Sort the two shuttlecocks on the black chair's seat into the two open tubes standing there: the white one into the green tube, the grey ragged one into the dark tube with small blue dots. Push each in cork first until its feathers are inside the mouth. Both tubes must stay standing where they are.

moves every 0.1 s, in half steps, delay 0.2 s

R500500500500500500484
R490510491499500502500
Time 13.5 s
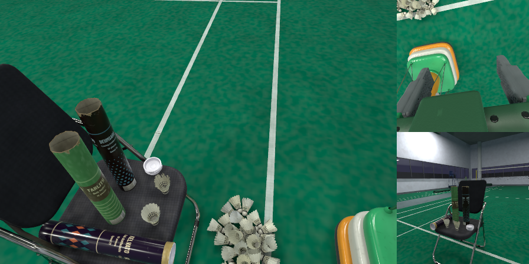C546 R594554427499600500524500597094e626447382

R474522481501500504500
R456538470500498506500
R444548461502498509500
R434556454501500511500
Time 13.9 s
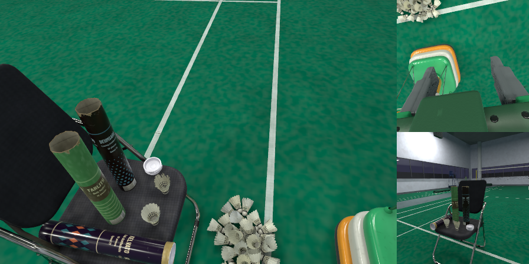C546 R592556425498600500524500597078e624447381

R424560451503500511500
R423566447501498511500
R423566445503498513500
R421564446502498515500
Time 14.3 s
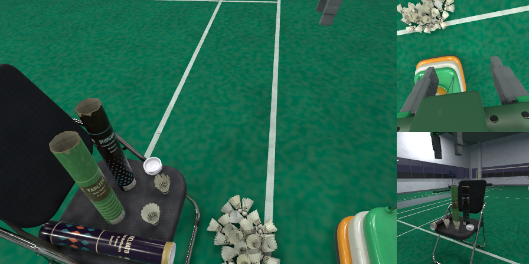C546 R575570414491600502523500597078e616454378

R421562446502498515500
R419564446503498513500
R422566444503498513500
R422564444500498515500
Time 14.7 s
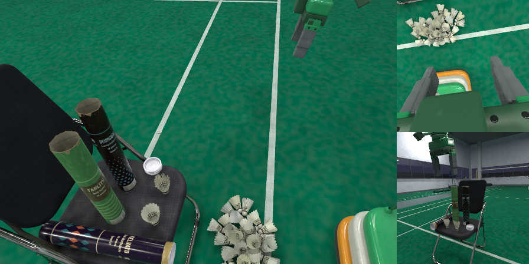C546 R561583404483599503522501598078e604463376

R421562446502498515500
R421564446503498513500
R422566444503500513500
R421564446502500515500
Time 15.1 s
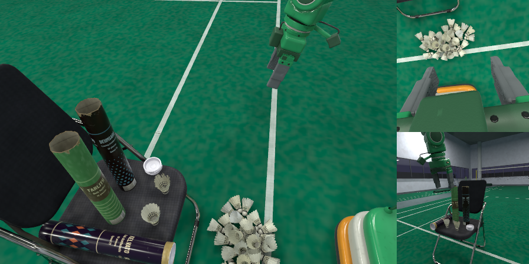C546 R542599391474596504520501598078e592474372

R422562444502498515500
R421564446502498515500
R422564444503498513500
R421564446503498513500
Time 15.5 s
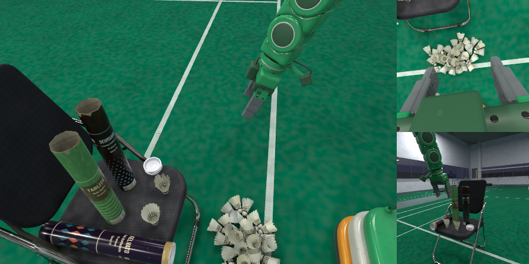C546 R525613379466594505519502598078e578488367

R422564444502498515500
R419560446502498515500
R419564446502498515500
R421562446502498515500
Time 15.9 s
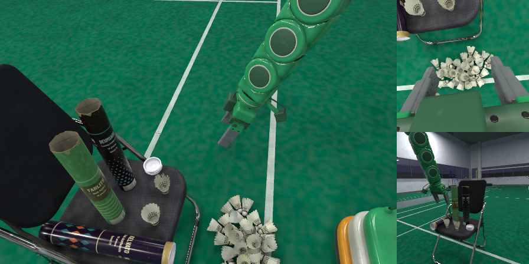C546 R508627368458590506518502598078e566503361

R423562447504500516500
R424558449505500514500
R428560450503498513500e468582442
R429558455503498513500e469582438
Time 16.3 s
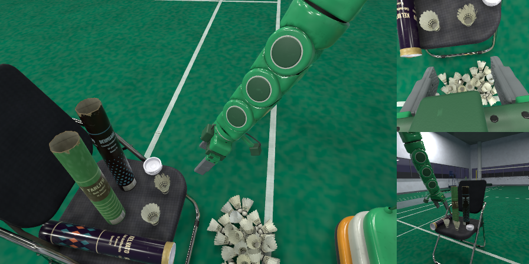C546 R491641356450586508517501599078e556520352

R431556455503500513500e460576432
R428558459503500513500
R426566460503498513500
R423568463505498514500
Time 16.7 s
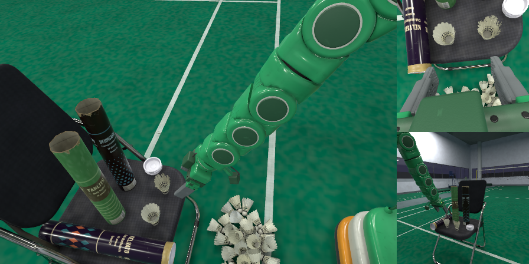C546 R476653347443582508516501599078e547537339

R429562471503500513500
R441552482501500511500
R457542491502500509500
R468526496502500509500
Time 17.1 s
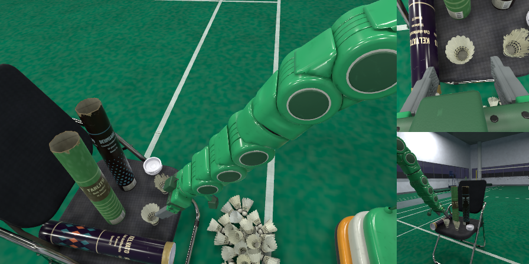C546 R461668340438578509515500599078e538555327

R483514502
hold
hold
hold
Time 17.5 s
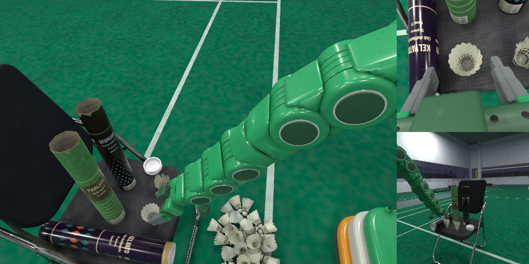C546 R456673339435575510515500599078e536566324

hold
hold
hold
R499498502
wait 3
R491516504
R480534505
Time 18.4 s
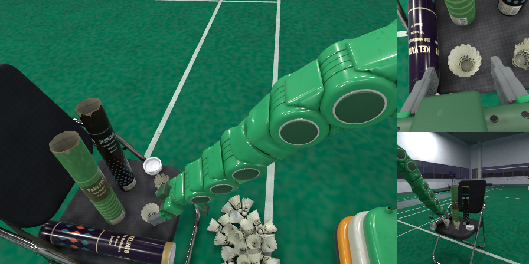C546 R456673339434575510515500599078e536566324

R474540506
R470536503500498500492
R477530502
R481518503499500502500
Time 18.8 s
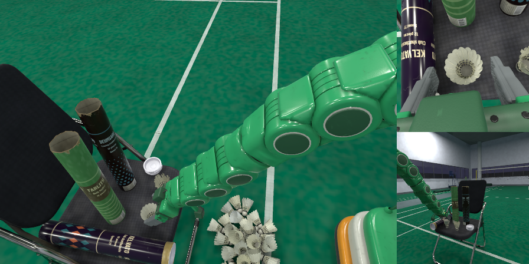C546 R451680340435575510515500599078e534573325

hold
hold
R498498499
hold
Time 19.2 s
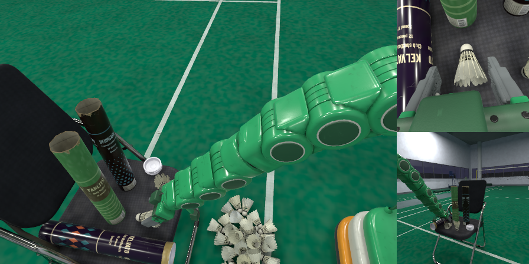C546 R448683341435575510515500599070e534580327

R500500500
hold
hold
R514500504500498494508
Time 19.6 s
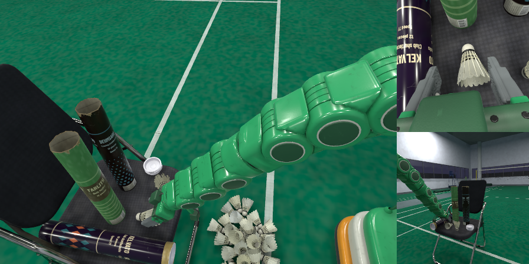C546 R448683341435575510515500599070e534580327

R529500508500496485500
R541504509497496481500
R547512508498496477500
R540516504497496481500
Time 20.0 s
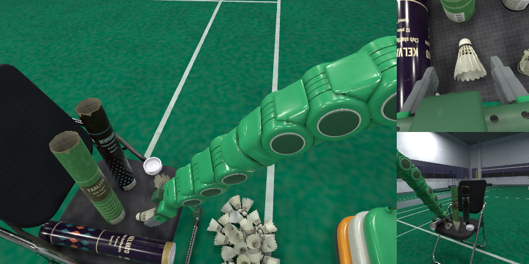C546 R452683342439579509513500599078e534578329

R527514499498496485500
R517510498
hold
hold
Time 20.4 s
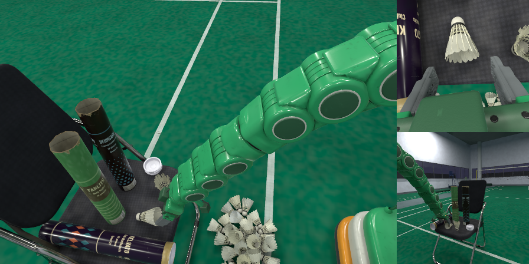C546 R459686342449586506511499599078e535576335

hold
hold
hold
hold
R501500498
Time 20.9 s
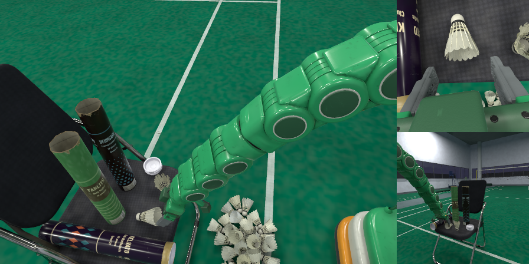C546 R459686342449586506511500599078e536576336

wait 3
R489518501e499526502
R479536503e501556502
R474546504e503572503
R474542504499500502492e506572500
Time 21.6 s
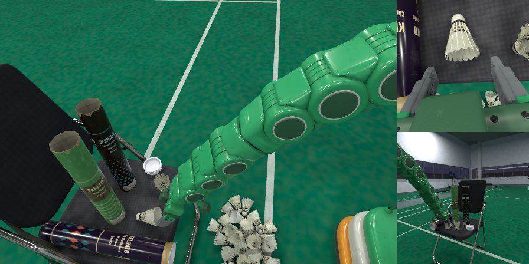C546 R458688342449586506511500599078e536578336

R483536502500502500500e504558493
R483520502e501538488
R493514502e499520489
hold
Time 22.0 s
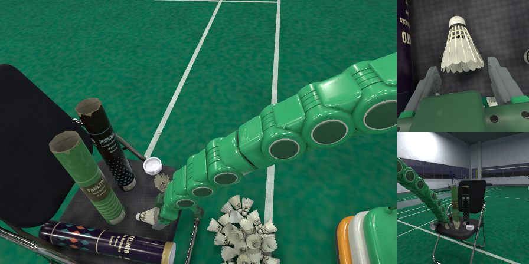C546 R453697343450586506512500599070e537592336

hold
hold
hold
hold
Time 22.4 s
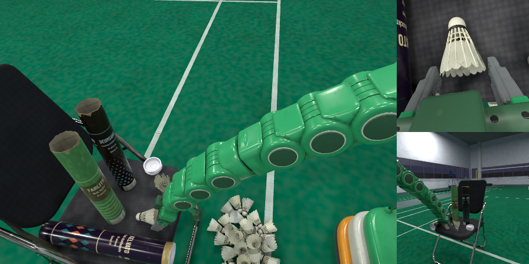C546 R453698343450586506512500599070e537595334

hold
R500498500500500500497
R500498500500500500496
R500500500500500500497
R500500500
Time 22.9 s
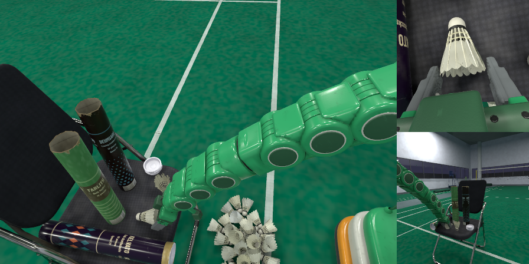C546 R453698343450586506512500599066e536595334

R500500500500500500497
hold
R500496500500498500497
R500482500506490502500
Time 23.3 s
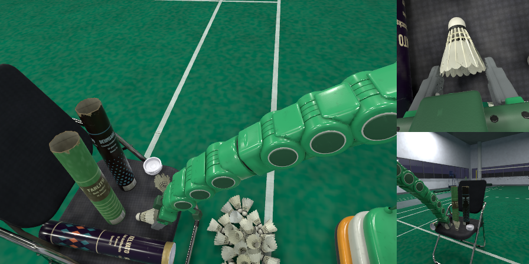C546 R453698343450586506512500599062e536595334

R498464501514480502500
R494440498524466502500
R494422498533454500500
R490410497537450501500
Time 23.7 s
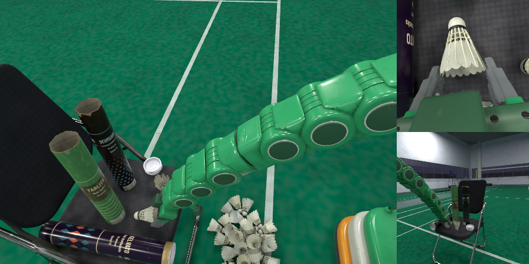C546 R452693343448585507501493600062e536590335

R490412497539450500500
R490414497540450498500
R487410501541452500500
R489412501542452498500
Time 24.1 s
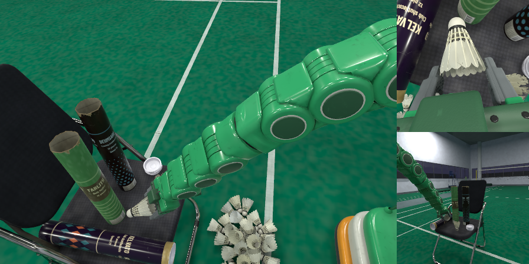C546 R451675343444582511467466588062e533571332

R485408500542450498500
R487410501542452497500
R489412503544454497500
R486408505544454497500
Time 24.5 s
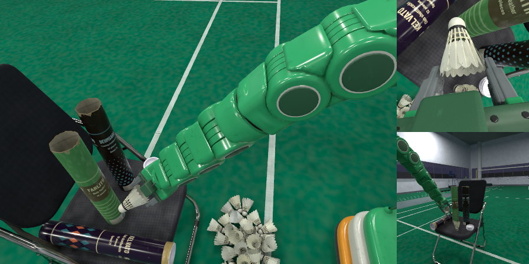C546 R448658343440579513443446562062e532554327

R488412507544456497500
R486410507544456497500
R488412507547456496500
R490412508547456494500
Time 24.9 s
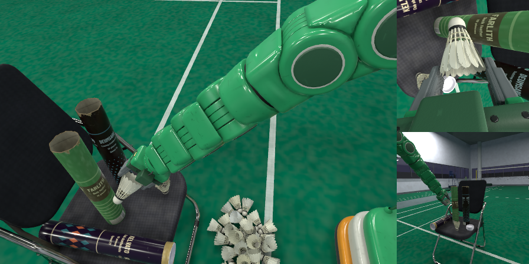C546 R446637344435574517427433514062e535539324

R489410510547458494500
R489410510547458494500
R489412510547460494500
R487410511547460494500
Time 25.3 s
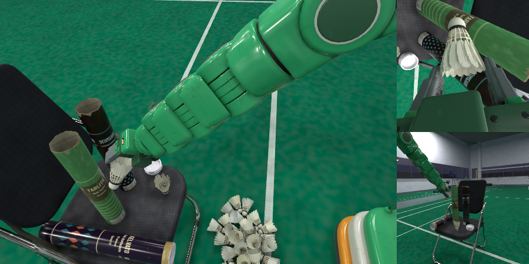C546 R443618346432571521427440467062e537526324

R487410509547460494500
R491414512550460492500
R491414510550462492500
R492416508546466491500
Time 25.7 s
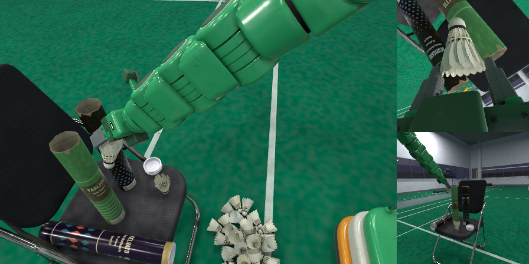C546 R441599348429566525440462429062e540512324

R492426506541468492500
R493444502533474494500
R495460503522484495500
R496478501511492497500
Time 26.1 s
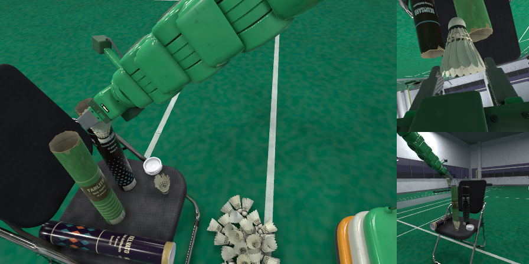C546 R439582349426561528460492409062e543501323

R498490499
hold
hold
R478500498
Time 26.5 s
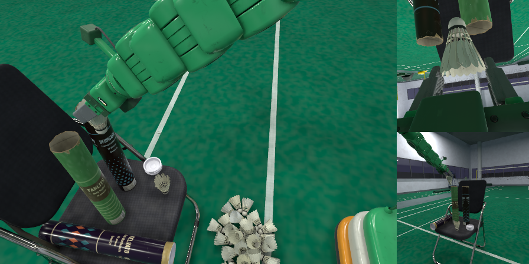C546 R439578349426561528465500406062e544498323

R457498499
R443498497501500502500
R436500500
R430500498
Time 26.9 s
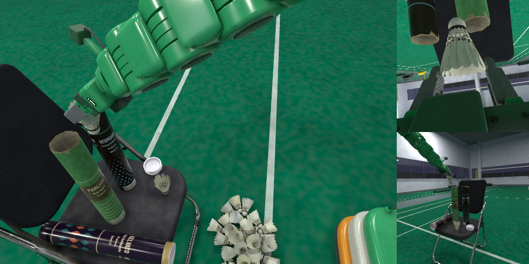C546 R433577349426561528465500406062e541501323

R430502498
R437518496
R447534497
R465552499
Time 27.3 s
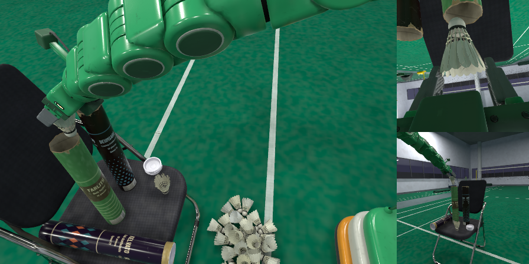C546 R419578349426561528465500406062e533512322

R483564502499500502500
R491564502
R494556500
R496542499
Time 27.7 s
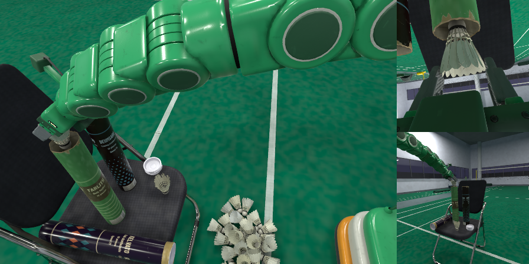C546 R413590349426561528465500406062e528528322

R498526501499500502507
R499514502
hold
hold
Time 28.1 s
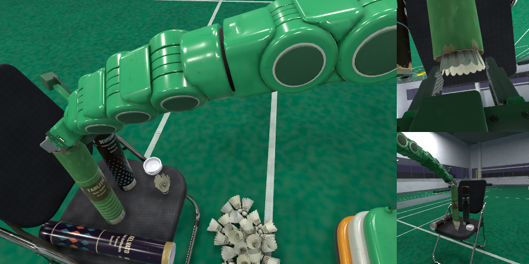C546 R412598348425560528465500406064e526536322

hold
hold
R507504504481512501525
R513508505460526504500
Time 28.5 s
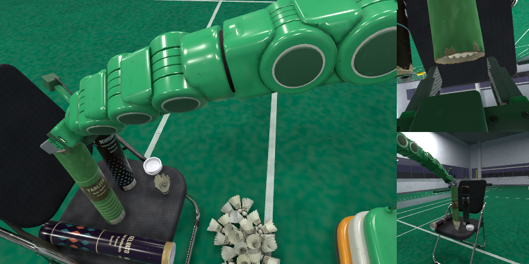C546 R412599349425560528465500406069e526537323

R519514507443540506500
R522522502431550505500
R523524498427556504500e500502506
R521522497427560502500e499510502
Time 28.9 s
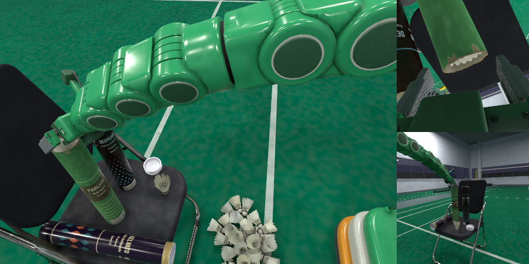C546 R415601350429566524446470422094e527535325

R519522490428560500500e498520499
R516520488433560497500e498528501
R509514488445552496500e496532501
R506512491460540496500e495538503
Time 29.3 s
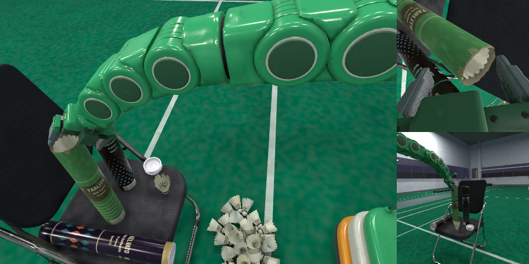C546 R420606349436576514423440478094e527537326

R497518495478520498500
R494534500e495556511
R488536505e496564515
R491530502e498558516
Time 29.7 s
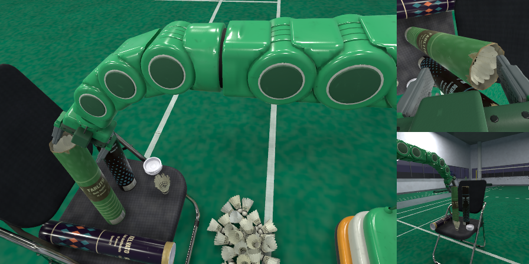C546 R420610347441580509421440512094e526544327

R497530503499500502500e499524510
R502534499e499494502
R504528499e500488500
R506526500e500494500
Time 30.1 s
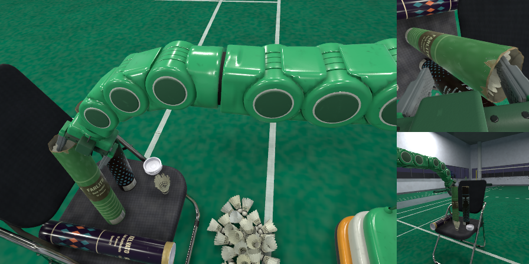C546 R419616347441580509421440512094e525556329

R506514500e500492500
R506506500e501486498
R507498498e501482498
Re500484500
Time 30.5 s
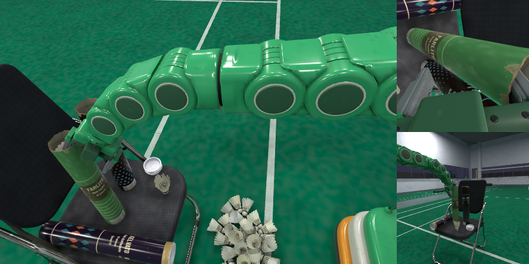C546 R420621347440580509421440512094e525554329

R502496501
hold
hold
hold
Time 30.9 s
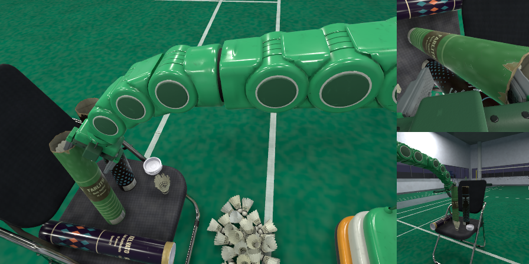C546 R421621347440580509421440512094e526551329

hold
hold
hold
hold
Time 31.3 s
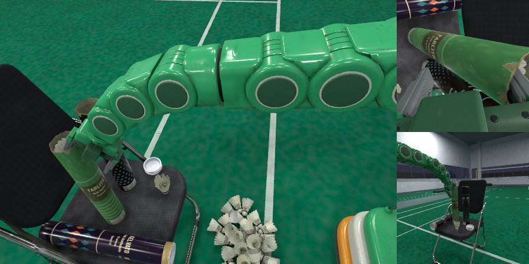C546 R421621347440580509421440512094e526551329

hold
hold
hold
hold
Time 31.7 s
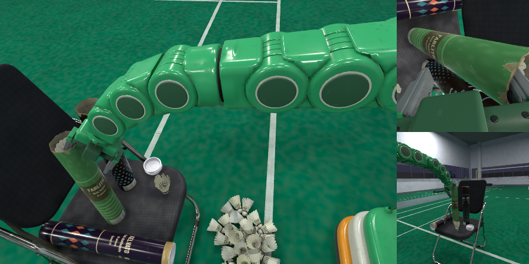C546 R421621347440580509421440512094e526551329

hold
hold
hold
hold
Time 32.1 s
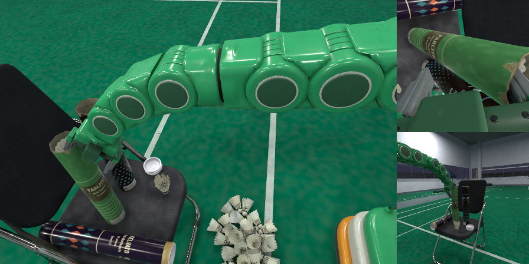C546 R421621347440580509421440512094e526551329

hold
R500492500
R502484501
R502476501
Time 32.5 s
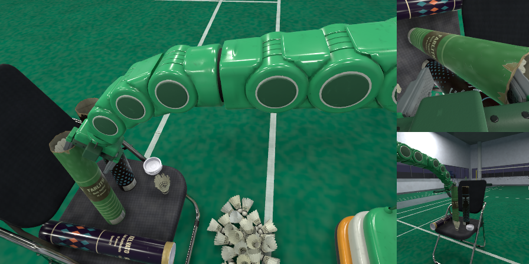C546 R421621347440580509421440512094e526551329

R502468501
R502450499
R506434500500502500500
R514424504496508501500
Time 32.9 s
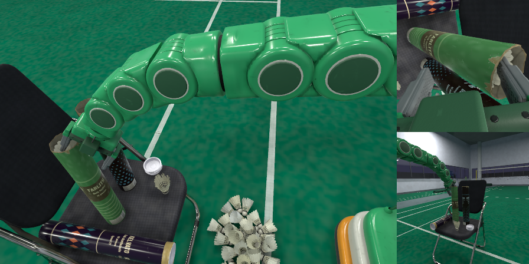C546 R421615347440580509421440512094e526545329

R524426510489516501484
R540442521483524502500e526422496
R557470525481528501500e536432497
R568498526479532503500e541446509
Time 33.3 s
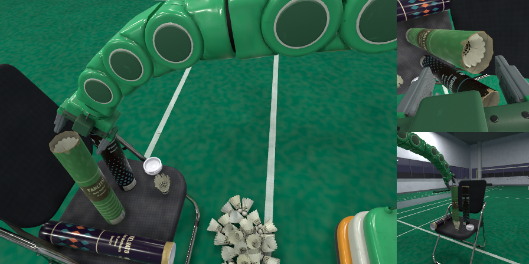C546 R424601348439579509423439519090e528528329

R573526527479534503500e541466519
R568544526476534504500e536490520
R562562524476534504500e530512520
R556570523476534504500
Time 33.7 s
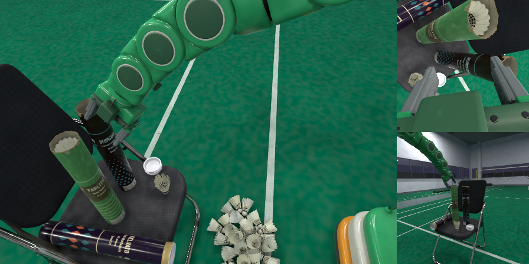C546 R437599353439578511432441544078e537516331

R548572521476534504500
R543574517476534504500
R541578517478534505500
R533574515480530507500
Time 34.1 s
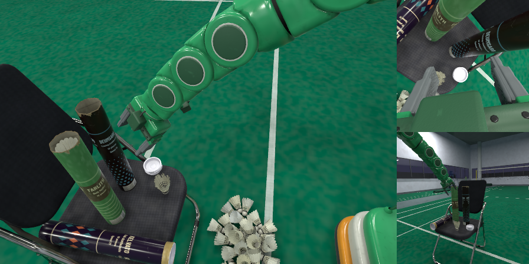C546 R450616359438578512451450572078e543520336

R528568513480528507500e503544513
R528568513481526503500e507554498
R522568510481526503500e511566482
R520570509482526506500e511574474
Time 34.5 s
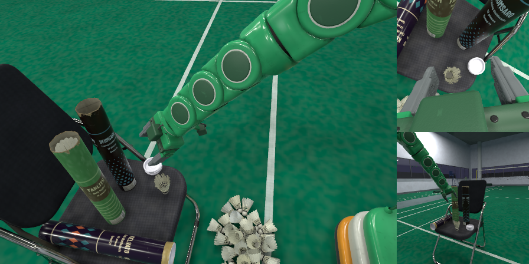C546 R457631361438577514471461588078e544530339

R520572511481528508500e510578470
R522582512480532507500e508584471
R516584510477532508500e502586476
R512584511477532508500e498586483
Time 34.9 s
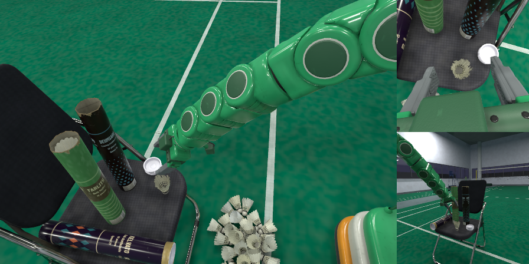C546 R462647364438577515491474596078e546545334

R506580510477532508500e495582486
R502578509479530509500e495580488
R498564506483524508500e494568490
R495548503488516505500e496554493
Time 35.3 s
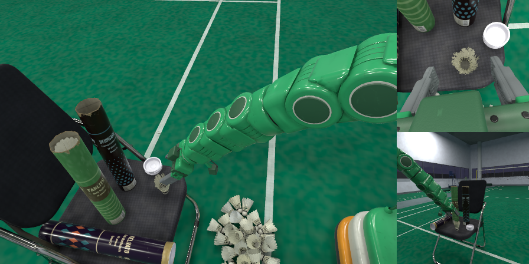C546 R464664367437576517516492598078e546562331

R494524500493508502500
R496510499498504501500
hold
hold
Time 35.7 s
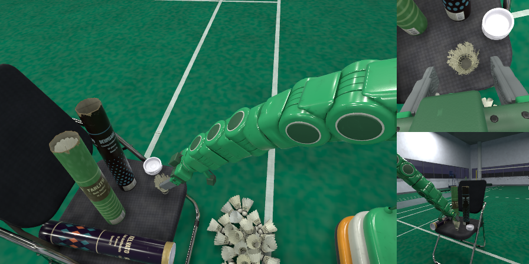C546 R463673368436575518527500596078e544573330

hold
hold
R486514505
R474530512
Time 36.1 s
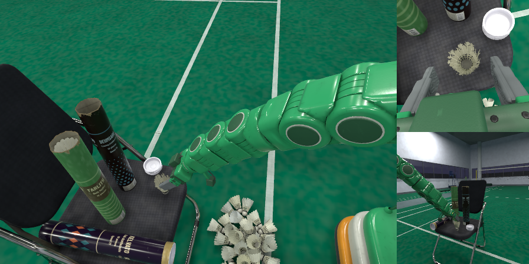C546 R463673367436575518527500596078e544574330

R469536515
R470534511500500500492
R477528508
R484520504
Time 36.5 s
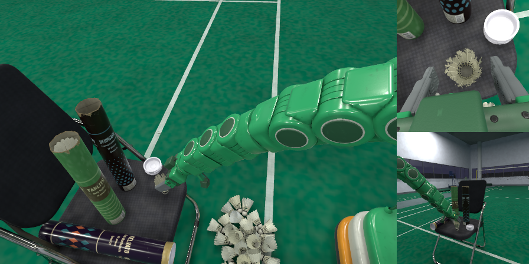C546 R457679369436575518527499596078e541579333

R491510502
hold
hold
hold
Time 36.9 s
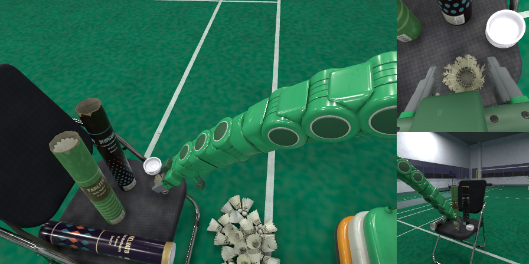C546 R454683370437575518527500596070e539583338

hold
hold
R499500502500500500497
R499500502500500500496
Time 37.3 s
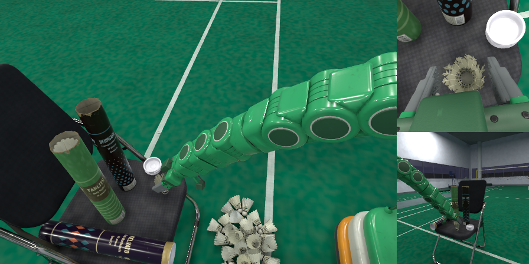C546 R454683370436575518527500596070e539583338

R500498500500500500497
hold
R500500500500500500497
hold
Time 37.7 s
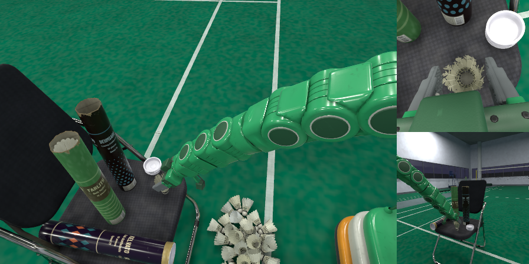C546 R454683370436575518527500596064e539583338

R500500500500500500497
hold
R500498500500500500497
hold
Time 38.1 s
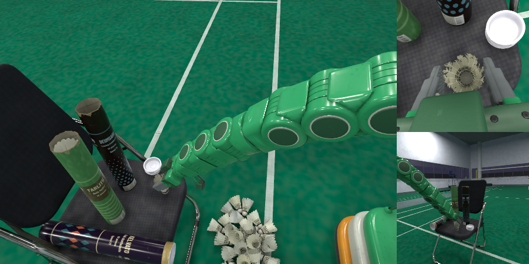C546 R454683370436575518527500596058e539583338

R500492500
R500476500499500502500
R498452501
R495430503501500502500
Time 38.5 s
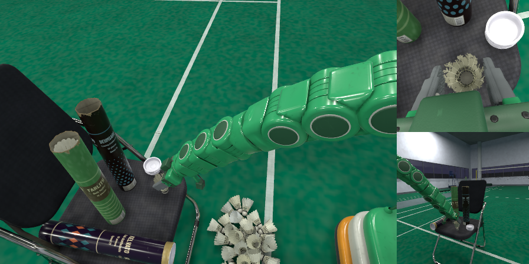C546 R454682370436575518527500596058e539583338

R492412506
R494402507499500502500
R493396511499500502500
R489392510501498502500
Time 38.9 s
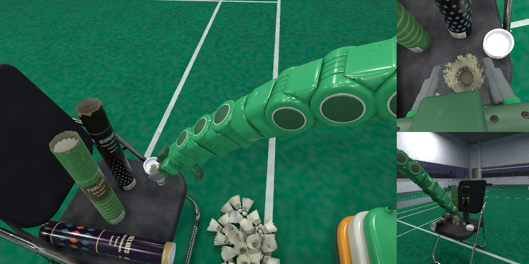C546 R454666372435574518527500596058e539571337

R491392510501498502500
R491392510501500502500
R488390513
R490394514499500502500
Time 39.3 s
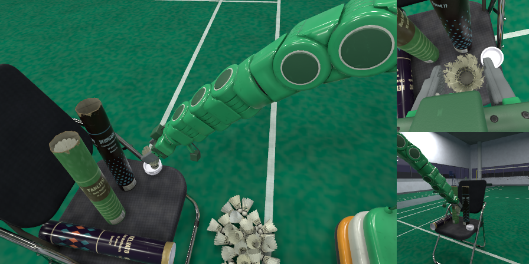C546 R452644373433572518526500597058e541551341

R495404513
R496430507499500502500
R498448508
R498456508500500500500
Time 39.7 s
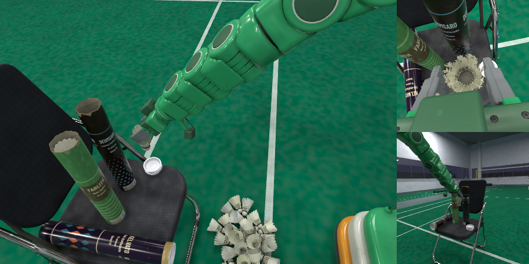C546 R449623376431570519527500596058e542530347

R499456510502500501500
R498458508
R498462506499498502500
R498466506
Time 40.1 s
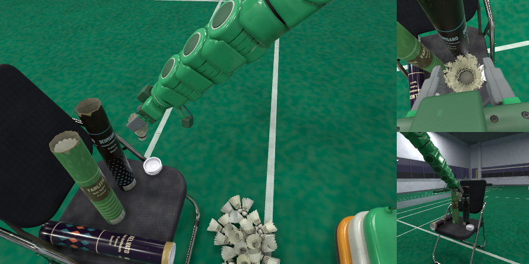C546 R449613377431569520527500596058e542521349

R497466503
R498468506
R497468503501500498500
R496454507500502500500
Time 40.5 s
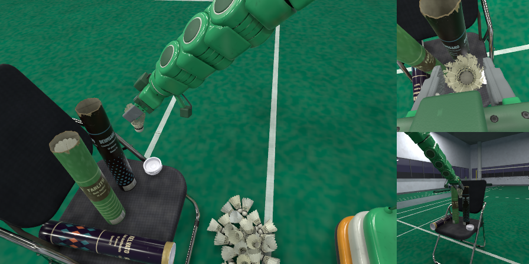C546 R448606378429568519526500597058e544515350

R492424508
R489406510500500500500
R491406512
R491422512502502501500
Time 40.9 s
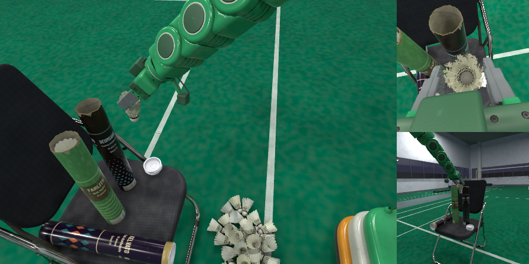C546 R447594379428567519526501597058e546509350

R494446509
R496468501
hold
hold
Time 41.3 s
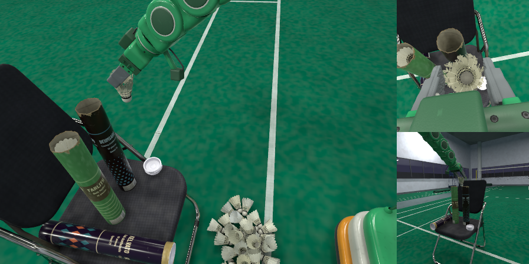C546 R446580381428567520527500596058e548499349

hold
R500498500
R489498501499500502500
R469498500
R449500499
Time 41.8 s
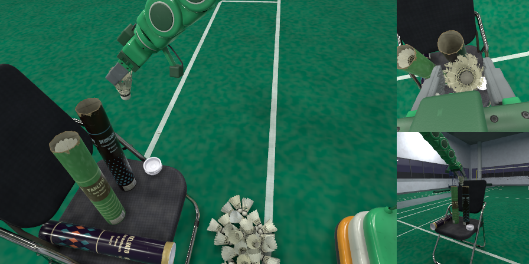C546 R446579381428567520527500596058e549498350

R435500497501498502500
R427500495
R422496496501500504500
R430502498e456566495
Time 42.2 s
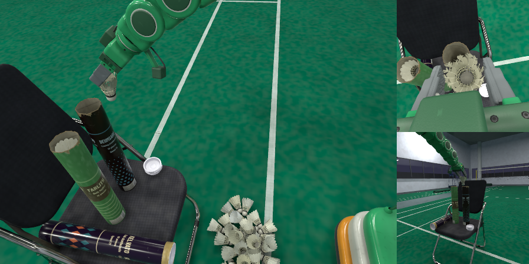C546 R434578381428566520526500596058e544505351

R443514496499500504500e460566486
R454518500e468568488
R465536499
R476550498
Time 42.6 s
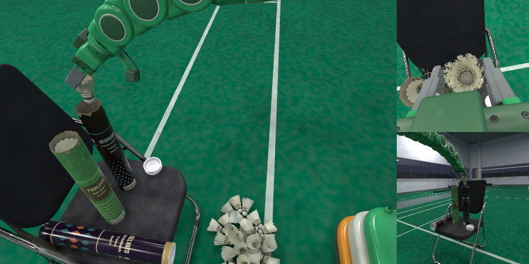C546 R421580381427566520527501596058e534519351

R486566498
R491560502
R495552503
R498536501
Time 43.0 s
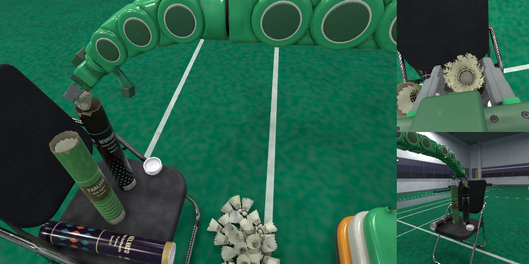C546 R416591381427565520527500596058e530536350

R498522499500500500511
R500510500
hold
hold
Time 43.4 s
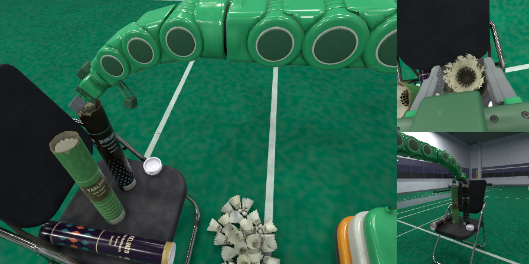C546 R415598381427566520527500596067e529545350

hold
hold
hold
hold
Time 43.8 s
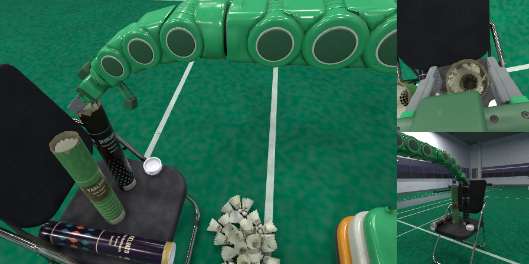C546 R415598381427565520527500596069e529545350

hold
hold
hold
hold
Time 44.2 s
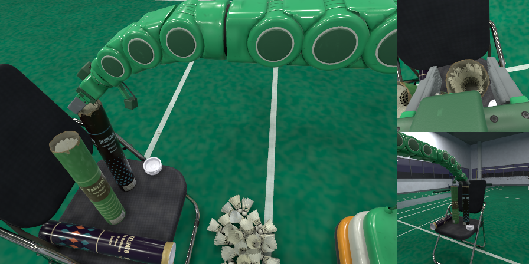C546 R415598381427565520527500596069e529545350

hold
hold
hold
hold
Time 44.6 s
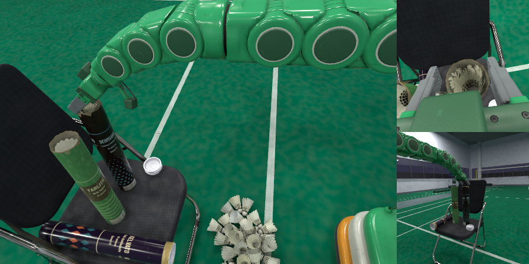C546 R415598381427565520527500596069e529545350

hold
hold
hold
R506504493519484492525
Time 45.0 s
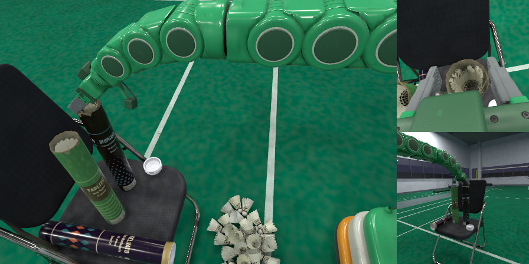C546 R415598381427565520527500596069e529545350

R512508487537464485500
R519516482552448476500
R525526484561436471500
R526526488566428470500
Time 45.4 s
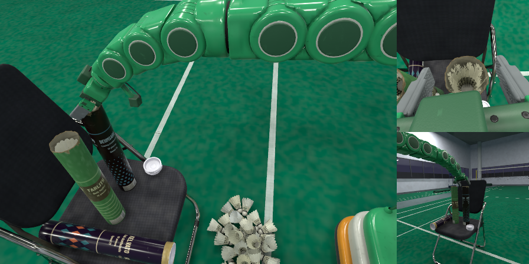C546 R417599379428567520509481598094e530543350

R526524494564426469500
R523522500561428471500
R519520505557428471500
R514510508547438477500e497506505
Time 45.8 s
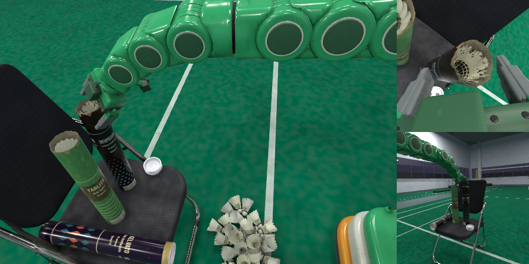C546 R423605377435574518455443569094e532544353

R509508506538452483500e494494500
R499516504521472491500e489514493
R493534504507490496500e487540488
R489536501e485548479
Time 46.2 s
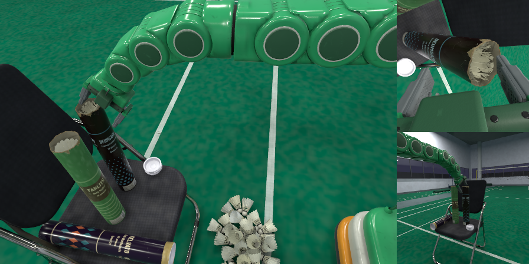C546 R425608378439578517426437523094e532547354

R492530500e488548474
R498528501e492520481
R502526501e496494491
R504526499e499488496
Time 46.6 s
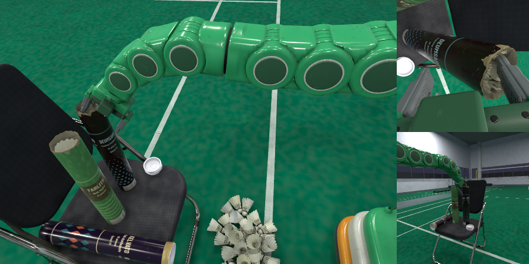C546 R424615379440578516424438521094e530557351

R505524495
R505510497
hold
R506500500
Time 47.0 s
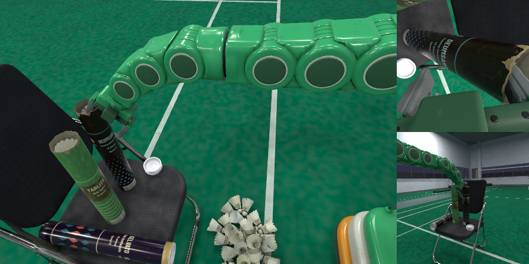C546 R424620379439578517425437521094e529556350

R504496499
R502496499
hold
hold
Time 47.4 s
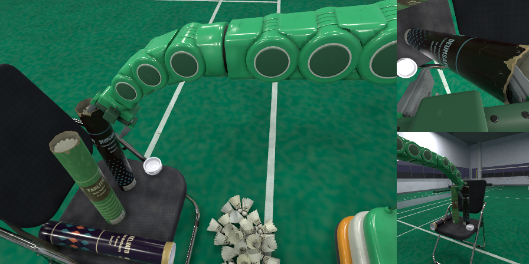C546 R425620379440578517425437521094e530552350

hold
hold
hold
hold
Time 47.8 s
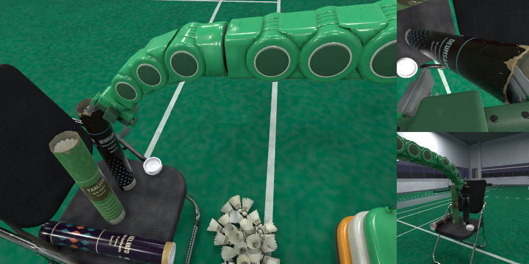C546 R426620379440578517425437521094e530552350

hold
R500494500
R500488500
R502480501
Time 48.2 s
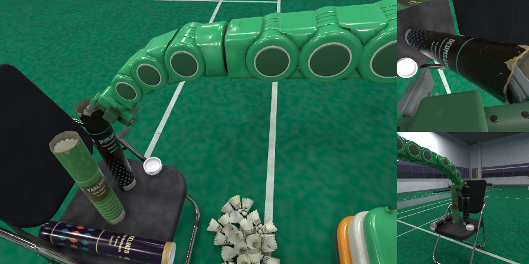C546 R426620379440578517425438521094e530552350

R502474499
R504460499
R504446499
R504428499
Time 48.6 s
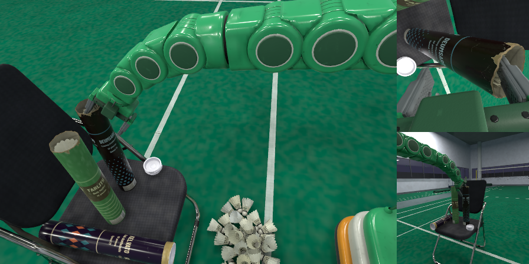C546 R426616378440578517425437521094e530547350

R507418498
R518426496
R528434495e522414504
R536442495
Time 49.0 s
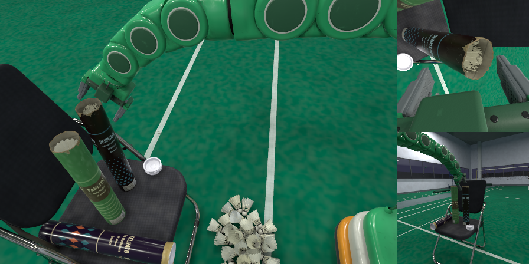C546 R427601378439578517425437521094e531533349

R539448494
R537462491
R531470494
R519482497
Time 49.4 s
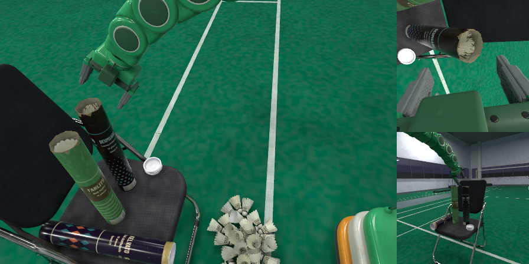C546 R435589376439578517425437521094e536515349

R511494499
hold
hold
hold
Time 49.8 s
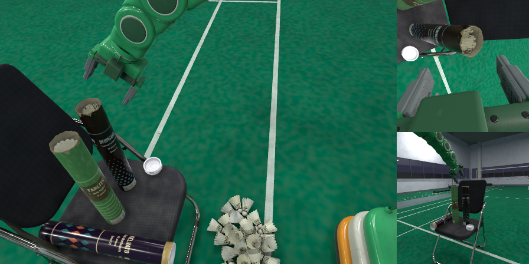C546 R438586375440578517425437521094e540507348

hold
hold
hold
hold
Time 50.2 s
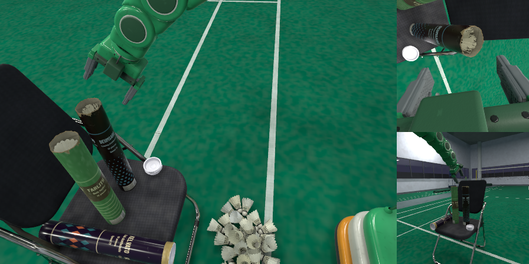C546 R438586375440578517425437521094e539507348

hold
hold
hold
hold
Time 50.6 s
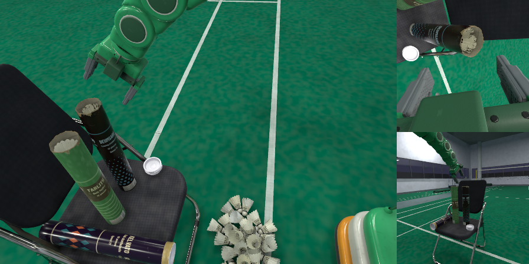C546 R438586375440578517425437521094e539507348

hold
hold
hold
hold
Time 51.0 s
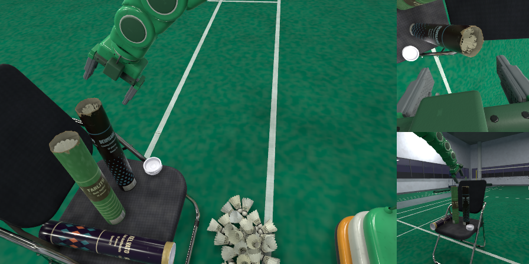C546 R438586375440578517425437521094e539507348

hold
hold
hold
hold
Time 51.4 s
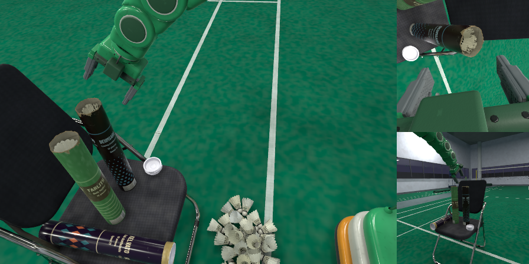C546 R438586375440578517425437521094e539507348

hold
hold
hold
hold
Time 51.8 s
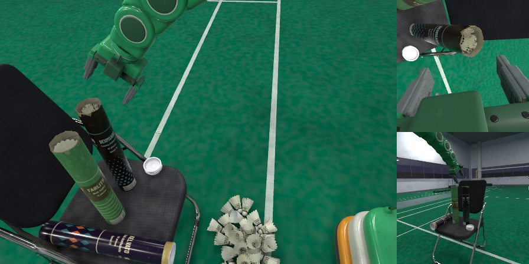C546 R438586375440578517425437521094e539507348

hold
hold
hold
hold
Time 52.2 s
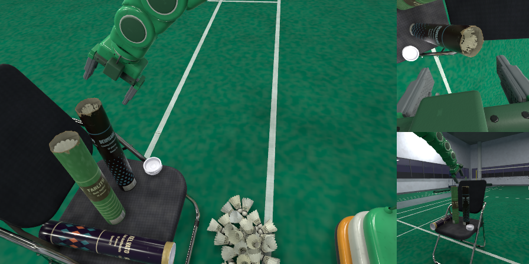C546 R438586375440578517425437521094e539507348

hold
hold
hold
hold
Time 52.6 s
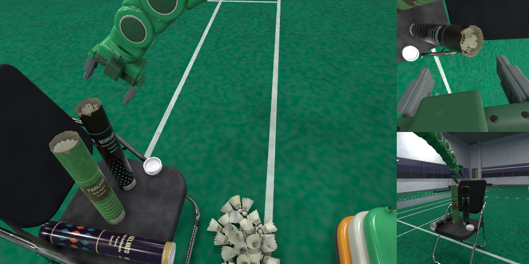C546 R438586375440578517425437521094e539507348

hold
hold
hold
hold
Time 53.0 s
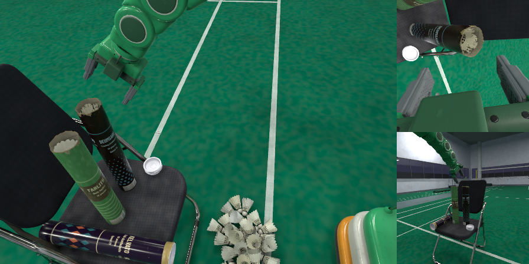C546 R438586375440578517425437521094e539507348

hold
hold
hold
hold
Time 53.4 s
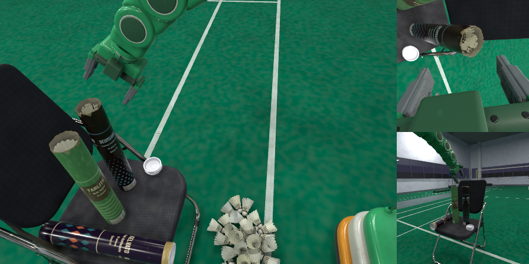C546 R438586375440578517425437521094e539507348

hold
hold
hold
hold
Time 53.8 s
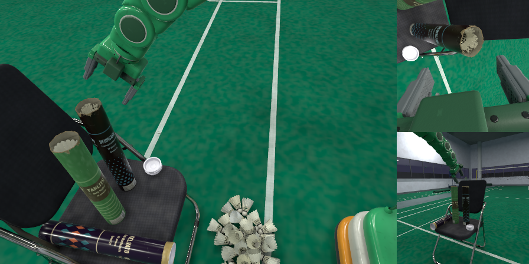C546 R438586375440578517425437521094e539507348

hold
hold
hold
hold
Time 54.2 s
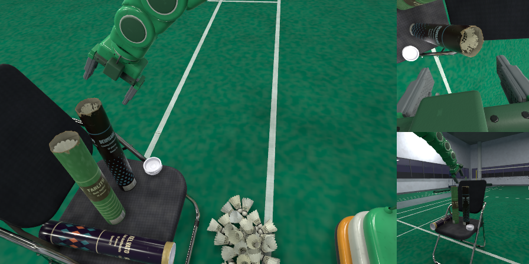C546 R438586375440578517425437521094e539507348

hold
hold
hold
hold
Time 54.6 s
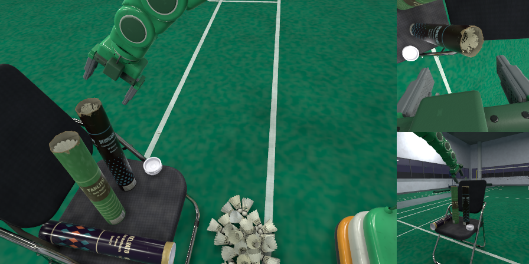C546 R438586375440578517425437521094e539507348

hold
hold
hold
hold
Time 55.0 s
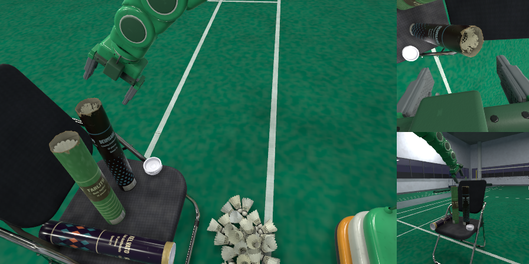C546 R438586375440578517425437521094e539507348

hold
hold
hold
hold
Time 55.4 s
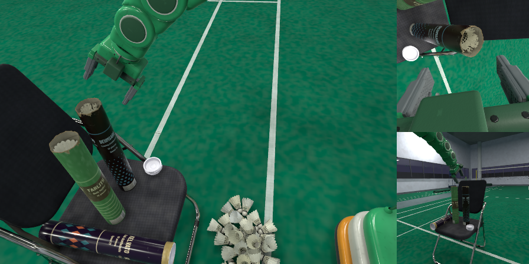C546 R438586375440578517425437521094e539507348

hold
hold
hold
hold
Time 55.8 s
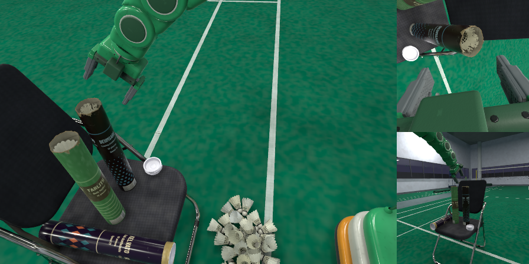C546 R438586375440578517425437521094e539507348

hold
hold
hold
hold
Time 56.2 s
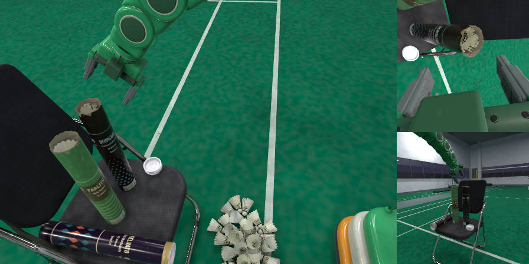C546 R438586375440578517425437521094e539507348

hold
hold
hold
hold
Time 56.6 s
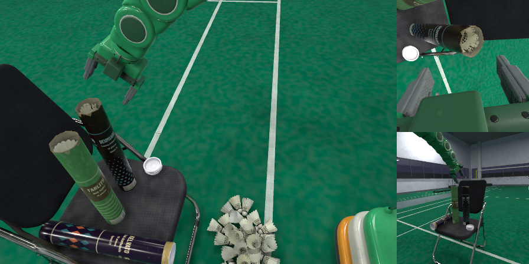C546 R438586375440578517425437521094e539507348

hold
hold
hold
hold
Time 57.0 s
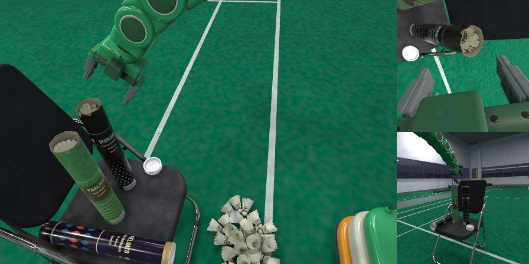C546 R438586375440578517425437521094e539507348

hold
hold
hold
hold
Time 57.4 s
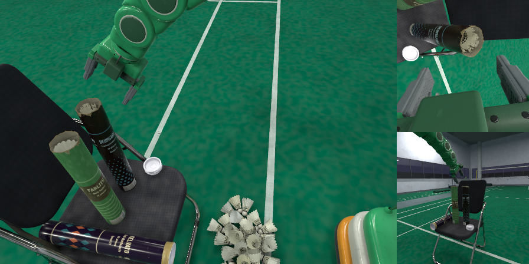C546 R438586375440578517425437521094e539507348

done
